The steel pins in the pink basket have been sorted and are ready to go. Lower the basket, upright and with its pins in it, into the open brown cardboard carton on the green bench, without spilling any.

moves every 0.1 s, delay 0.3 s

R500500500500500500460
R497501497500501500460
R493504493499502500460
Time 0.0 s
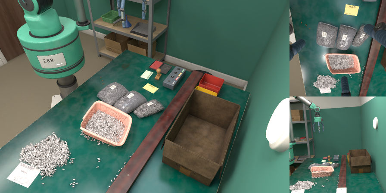C545 R481605488500600500597500524128e379461517

R485508485497504499500
R476513476496505498460
R469516468495507498460
R465518464494508498460
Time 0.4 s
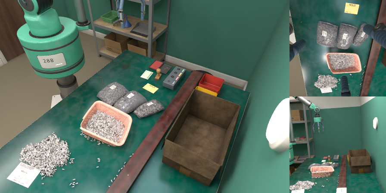C545 R479606486500600499597500522119e378461517

R464519464494509498460
R464519464494509498463
R464519463493509498500
R464519463493509498500
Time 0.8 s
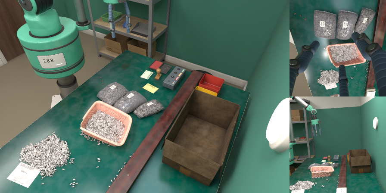C545 R467614473503600493599498512068e373461517

R463519463493509498500
R463519462493509498500
R464519463493509498500
R464519463493509499500
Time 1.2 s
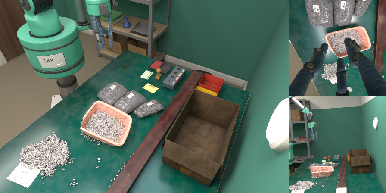C545 R452622457505599485600494499042e368461517

R464518463493509499500
R464519463493509498500
R465518464493509498500
R466517466493508499500
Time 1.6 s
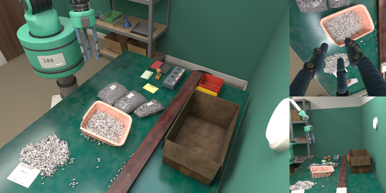C545 R435631440506597475599491486042e367463514

R474514473494507499500
R482508482495505499500
R490503490
R496501495
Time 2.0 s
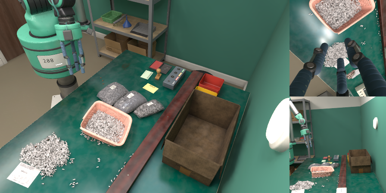C545 R421638426505594467596486476042e367467510

hold
hold
hold
hold
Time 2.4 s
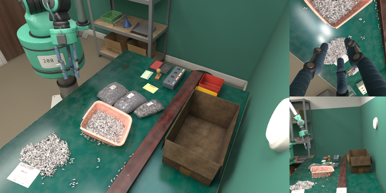C545 R419639424505593465595485474042e367468510

R500500500
R500503500e501502499
R500508500e501507499
R500513500e501513499
R500518500e501517499
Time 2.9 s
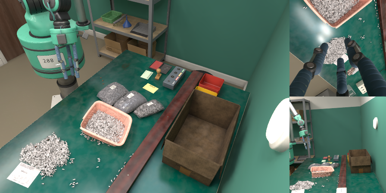C545 R419639424505593465595485474042e367469510

R500522500e502520498
R500524500e502522498
R500523500e500523500
R500522500e500523501
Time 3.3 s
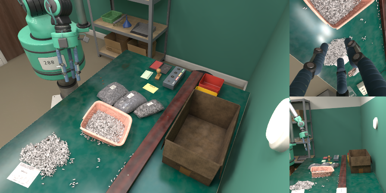C545 R419646424505593465595485474042e368475509

R500521501e500522501
R500520501e500521501
R500520500e500521500
R500520500e500521500
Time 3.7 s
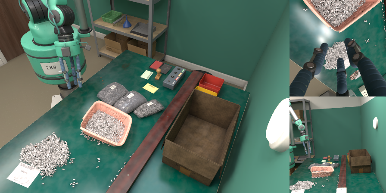C545 R419655424505593465595485474042e368483509

R500520500e500520500
R500518500e500520501
R500520500e500520500
R500520500e500521500
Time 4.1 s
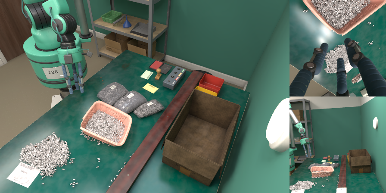C545 R419664424505593465595485474042e368491509

R499520500e500520500
R500518500e499519501
R500519500e500519500
R500518500e500519500
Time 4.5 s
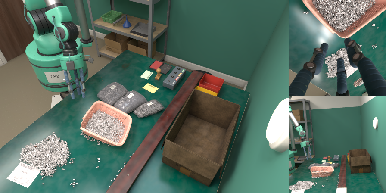C545 R419672424505593465595485474042e368500509

R500518500e500519500
R500518500e500519500
R500518500e500519500
R500518500e500518500
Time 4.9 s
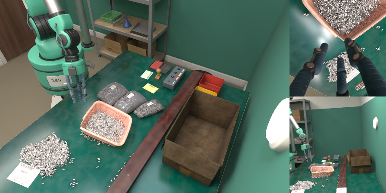C545 R419680424505593465595485474042e368508509

R500518501e500518500
R500518500e500518500
R500515500e499517501
R500511500e497515503
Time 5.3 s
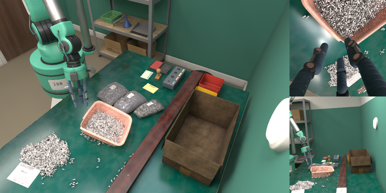C545 R419689424505593465595485474042e368517509

R500506500e497510503
Re499504501
hold
hold
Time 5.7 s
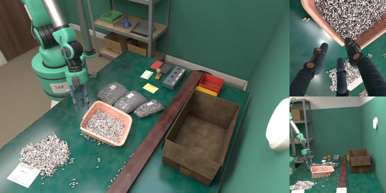C545 R419694424505593465595485474042e367523510

hold
Re500501500
hold
hold
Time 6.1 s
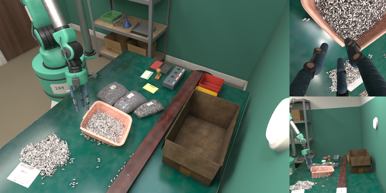C545 R419695424505593465595485474042e367523510

R499504499
R499509497
R499516494
R500521492
R500524491
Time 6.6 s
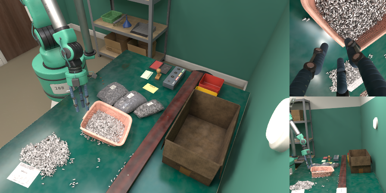C545 R419696423505593465595485474042e368524509

R501523492500501500500
R501520492
R502518492
R501516493
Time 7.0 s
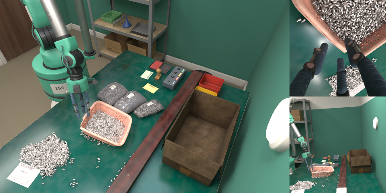C545 R419706420505594465595485473042e372530502

R501514494e507511492
R501511496e505509493
R502508497e504507495
R501505498
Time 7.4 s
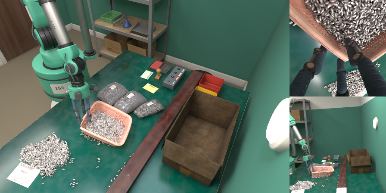C545 R419712417504594465595486473042e375535498

hold
hold
R499500501500500500460
R500500500500500500460
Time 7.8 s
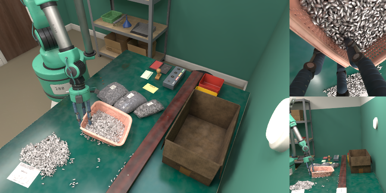C545 R420715416505593465595485473042e377537496

R500500500500500500460
R500500500500500500464
hold
hold
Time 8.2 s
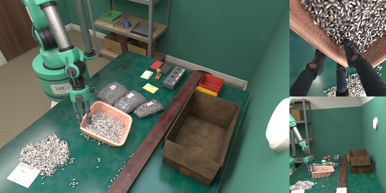C545 R420715416505593465595485473016e376537496

hold
R500497500
R501493500
R503486499
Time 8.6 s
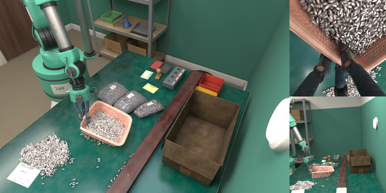C545 R420715416505593465595485474015e376537496

R504479499
R503475499
R503473498
R502469500
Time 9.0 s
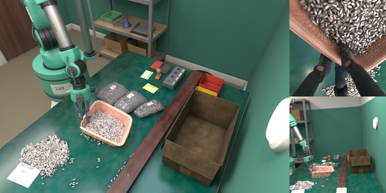C545 R421713416501594466596489474015e378535495

R502475500
R504483498
R502489498
hold
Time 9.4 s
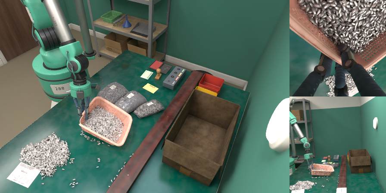C545 R421705416498595467596493473015e377529496

hold
R503491500
R502488500497500490500e488492510
R502483500496500488500e488487510
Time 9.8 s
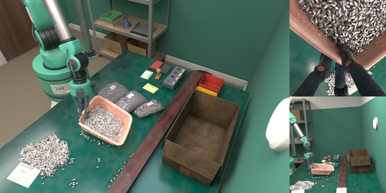C545 R421704416498594467596493473015e377529497

R501476501497500489500e488481510
R501470502e489476511
R500466502e490472510
R501462500e488472514
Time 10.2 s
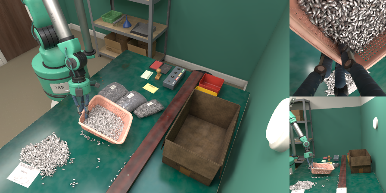C545 R421700415501594465596488473015e376525497

R501462500e487473514
R501465500e488474512
R499470501e490476510
R499471502e491477510
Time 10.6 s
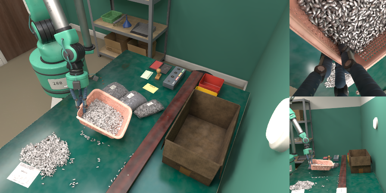C545 R421690416500594466596490473015e376516497

R502471501e491477509
R502471501e490477510
R500472501e490478511
R500471501e490478511
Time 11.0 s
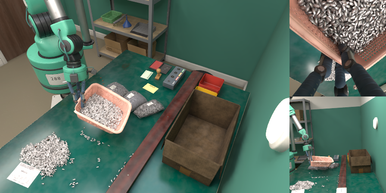C545 R421680415501594466596490473015e376506498

R501471501497500491500e490477510
R501475501e491480509
R500482502e492486508
Re493493507
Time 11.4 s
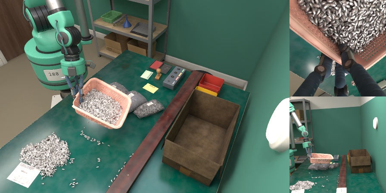C545 R421671415501594466596489473015e376497498

Re492499509
Re489501512
R501489500497500490500e488499513
Re487499514
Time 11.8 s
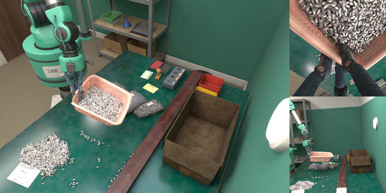C545 R421668416501594465596489473015e377491496

Re488501513
R500492501e490502512
Re492501510
Re490500511
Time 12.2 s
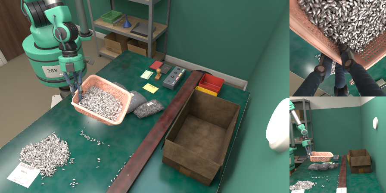C545 R421667416503593465595486473015e376490497

R501491500498499490500e490500511
Re489501512
R500491501e489502513
R500491501497501492500e489504515
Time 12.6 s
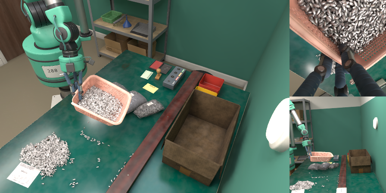C545 R421667415503594465596487474015e377490496

Re491501512
Re491500510
Re492500509
Re493501510
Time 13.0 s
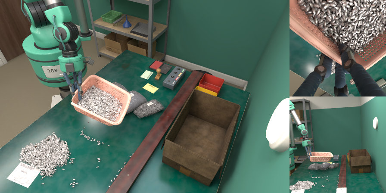C545 R421667415503593464595486473015e376491497

Re492501511
Re491500511
R500491501e491501511
Re493499509
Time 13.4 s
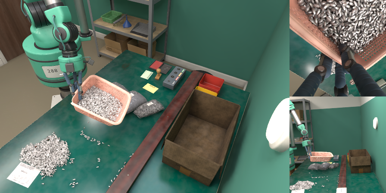C545 R421667415503594465595487473015e376490496

Re493500510
Re492501510
Re491501511
Re491501511
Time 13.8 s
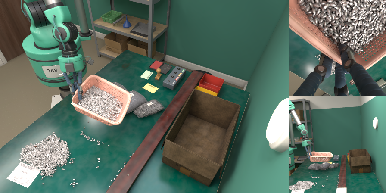C545 R421667415504594465595486473015e377490496

Re489504515
R503490500498499491500e489503514
R506489498498498491500e493507509
R511487496497496491500e497506506
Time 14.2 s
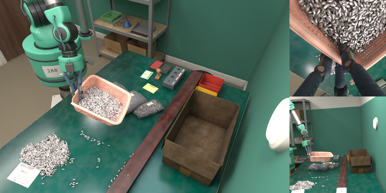C545 R421667415504594465595486474015e377490496

R516485493497494491500e500503503
R523483492497491491500
R529481488497489491500
R536480485497487491500
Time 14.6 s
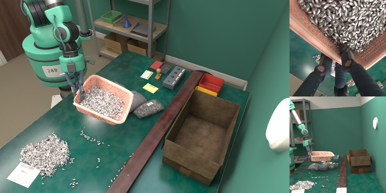C545 R425666414506594465597486479015e378490495

R542480482498485491500e515499485
R548480479498483491500
R552478478497482491500e520504482
R562480477497479490500e524504478
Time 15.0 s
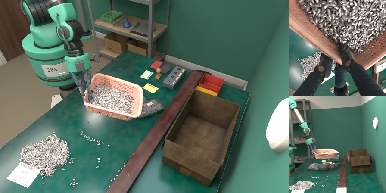C545 R437662409513593466599485496015e382487490

R567484480498477492500e528509477
R567482480497476495500e528514479
R564480478497478494500e523519485
R555479476497481494500e519521487
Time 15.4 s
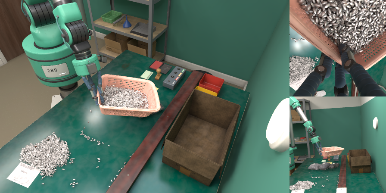C545 R457657399524593471596482521015e391486480

R546480477498482494500e517521486
R544483477499483495500e519522483
R546485477499483495500e522524480
R548486478500484494500e524525477
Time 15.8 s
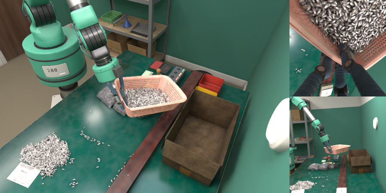C545 R483654390532592477585482549015e401493472

R547488479501484494500e525527475
R547488478501484494500e527530473
R548489478502484494500e528532471
R550490480503487493500e529534470
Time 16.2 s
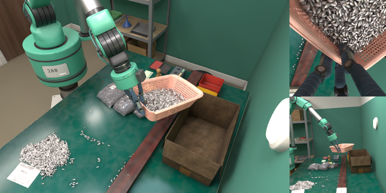C545 R504652380536592483572484568015e411501464

R550490480504489492500
R550490479504489492500
R550491480505489494500
R548493481505490495500
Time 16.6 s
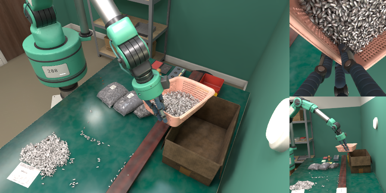C545 R523652372538592490556487582015e419510457

R546494481504492495500
R541494483504494494500
R536493486507494495500
R528493488507496495500
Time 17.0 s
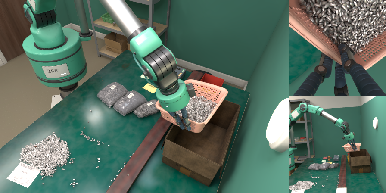C545 R543652363540592495540487591015e431525448

R523492489506498496500
R516492494505500496500
R510491498507499496500
R503490500
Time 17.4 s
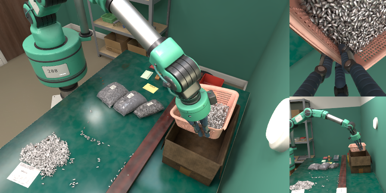C545 R558653356541591499532487594015e440541441

hold
hold
hold
hold
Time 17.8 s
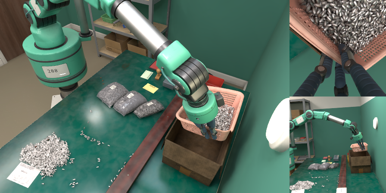C545 R563653354542591499530487594015e444547440

R497492501511500499500
R497492501510501499500
hold
hold
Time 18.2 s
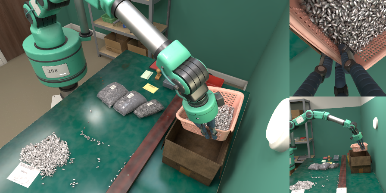C545 R563653354541591499531487594015e444547440

hold
hold
hold
hold
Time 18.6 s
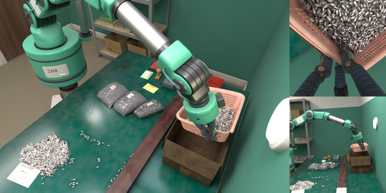C545 R563653354540592498532488594015e444548440

hold
hold
R497491501511500497500
hold
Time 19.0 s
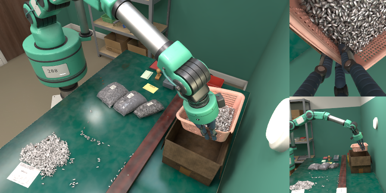C545 R563653354540592499532487594015e444548439

R498492502
hold
hold
hold
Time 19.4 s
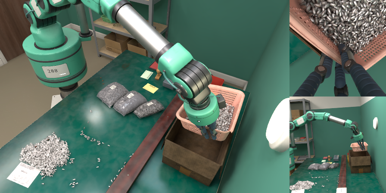C545 R563653354540592503531483594015e444551438

hold
hold
hold
hold
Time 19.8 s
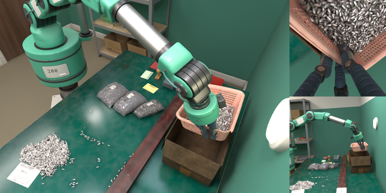C545 R563653354540592503531484594015e444550438

hold
hold
hold
hold
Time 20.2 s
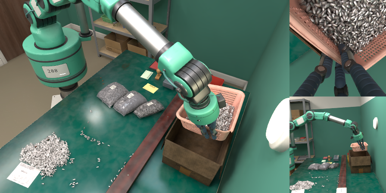C545 R563653354540592503531484594015e444550438

R497492501510500498500
R497493501
hold
hold
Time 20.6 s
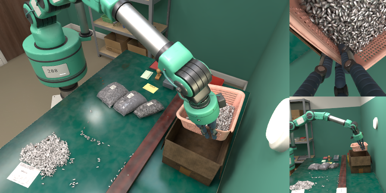C545 R563653354540592503531483594015e444550438

hold
R498491501509500498500
hold
R498492502
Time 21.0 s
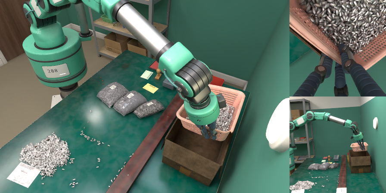C545 R563653355539592503532483593015e445550438

hold
hold
R497492502509500498500
R498492501
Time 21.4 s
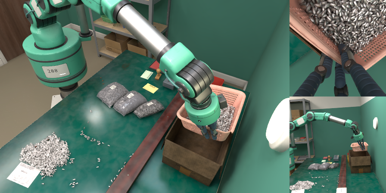C545 R563653354539592503532483593015e445551438

hold
hold
R497490503508500497500
hold
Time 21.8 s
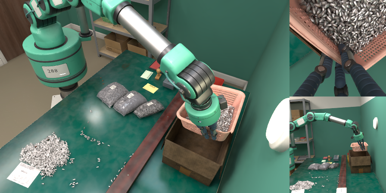C545 R563653354538592505532482593015e445553437

R497492501
hold
hold
hold
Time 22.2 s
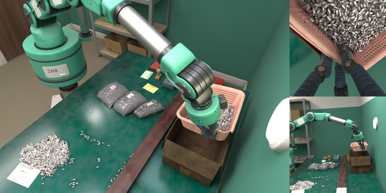C545 R563653354538592505532482593015e445553437

R497491502509500497500
hold
hold
R498491502
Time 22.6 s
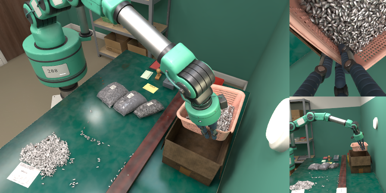C545 R563653354538592505532482593015e445553437

hold
hold
hold
R498491502508500498500
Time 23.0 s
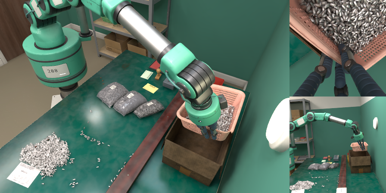C545 R563653354538592505532482593015e445553437

hold
hold
hold
hold
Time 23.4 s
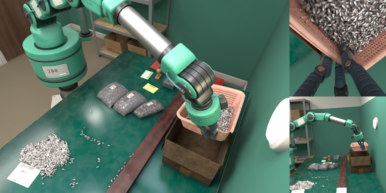C545 R563653354537593506531481593015e446554436

R497491503509500497500
hold
hold
hold
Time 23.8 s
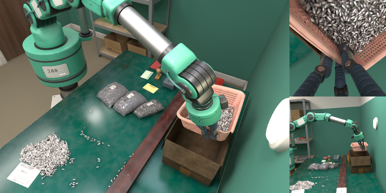C545 R563653354537593506531482593015e446554437

hold
hold
hold
hold
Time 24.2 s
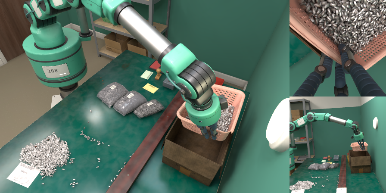C545 R563653354537593506532481593015e445554437

R498491502
hold
R498494502
R497497502
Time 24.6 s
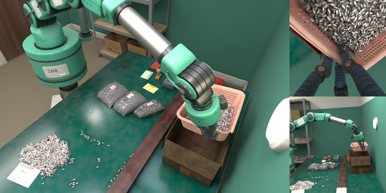C545 R563653354537593506532481593015e445554437

R497503503
R497508503508499497500
R497515504
R496520503508499498500
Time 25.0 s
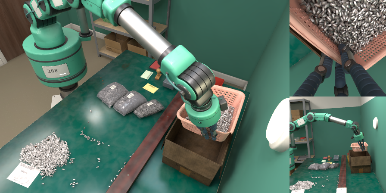C545 R563654354538593506532481593015e446554437

R496524503507500498500
R498525503506499498500
R498525502506500498500
R497525502505500499500
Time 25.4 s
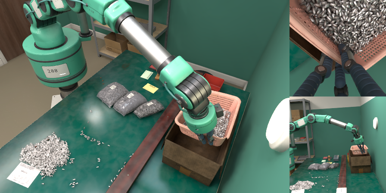C545 R562666355537593505531482594015e447558436

R499524504503500500500
R500524508502500500500
R501524510503500500500
R501524509504500500500
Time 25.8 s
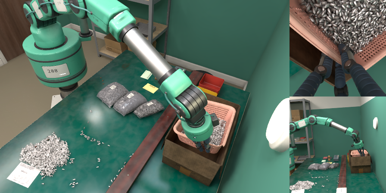C545 R562679355536593501531487594015e449562436

R501519508505500500500
R499517505
R497511502507500498500
R497506502
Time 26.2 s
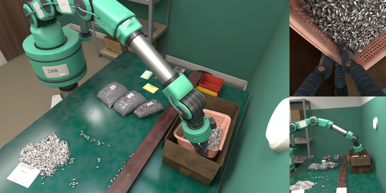C545 R565694358532595493531496595015e454567439

R498503501
R498503501
R497502501506500498500
R497500502505500498500
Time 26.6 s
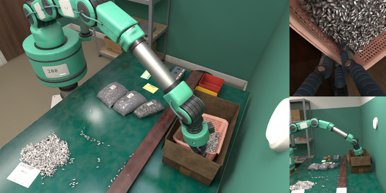C545 R564700359531595493531496595015e455571438

R496500500504501498500
R496502499502502500500
R496505498500503501500
R496506498497503502500
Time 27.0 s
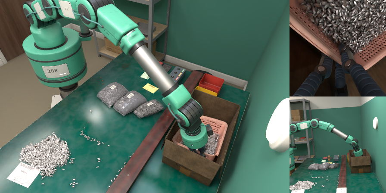C545 R564704359533594492531497595015e455573438

R497508497495503502500
R497508498493504502500
R498509498493504501500
R498510499493505501500
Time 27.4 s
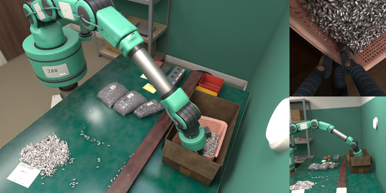C545 R564707358533594492531497595014e455574437

R499511500493504501500
R498512501493504500505
R498512501
R497513500493504500500
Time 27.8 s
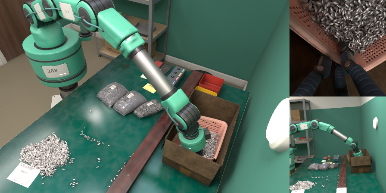C545 R563709357532594489533500595015e455576437

hold
R498509500
R498506500493503501504
hold
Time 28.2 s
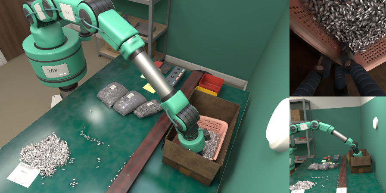C545 R563712357533594488534500594018e456577437

hold
hold
R499511500485503504523
hold
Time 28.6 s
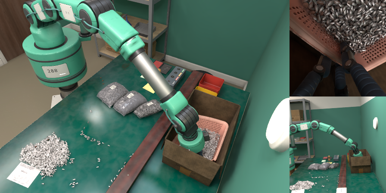C545 R563712357533593488534500594018e456577437

hold
hold
R497504502
R498498502
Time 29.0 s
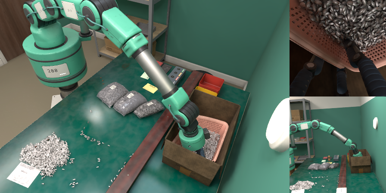C545 R564714356531592477536512593042e458576441

R498492501500500500500
R500482501
R500474501
R500468500
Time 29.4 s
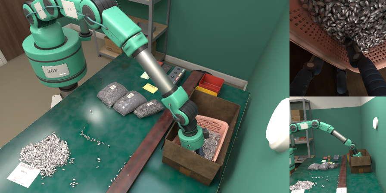C545 R563713356530592475536513592042e458575441

R500464501
R500459500
R500454502
R499449502
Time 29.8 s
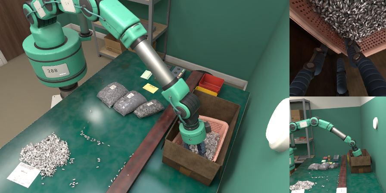C545 R563700357531592475536513592042e456565443

R496448503
R493447505
R490447508
R486450511
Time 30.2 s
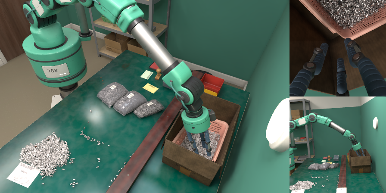C545 R563680357531592475536513592042e452553447

R484453513
R482460514
R483468513
R487480510
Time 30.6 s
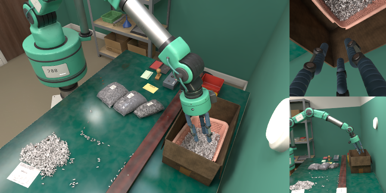C545 R558662361531592475536513592042e447540451

R492487506
R497495503
hold
hold
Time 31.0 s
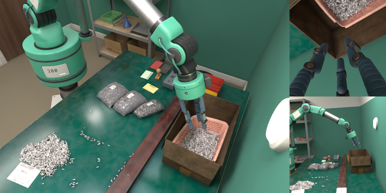C545 R552650366531592475536513592042e440528456

R500500500
hold
hold
hold
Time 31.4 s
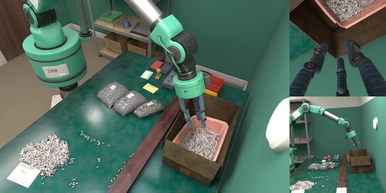C545 R552649366530592476536513592042e439526457

hold
hold
hold
hold
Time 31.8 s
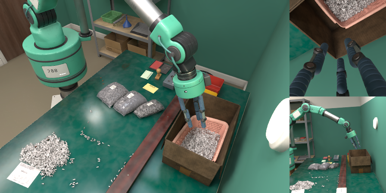C545 R552649366530592476536513592042e439526457

hold
hold
hold
hold
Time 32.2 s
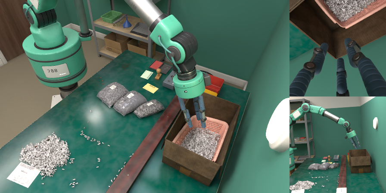C545 R552649366530592476536513592042e439526457

done
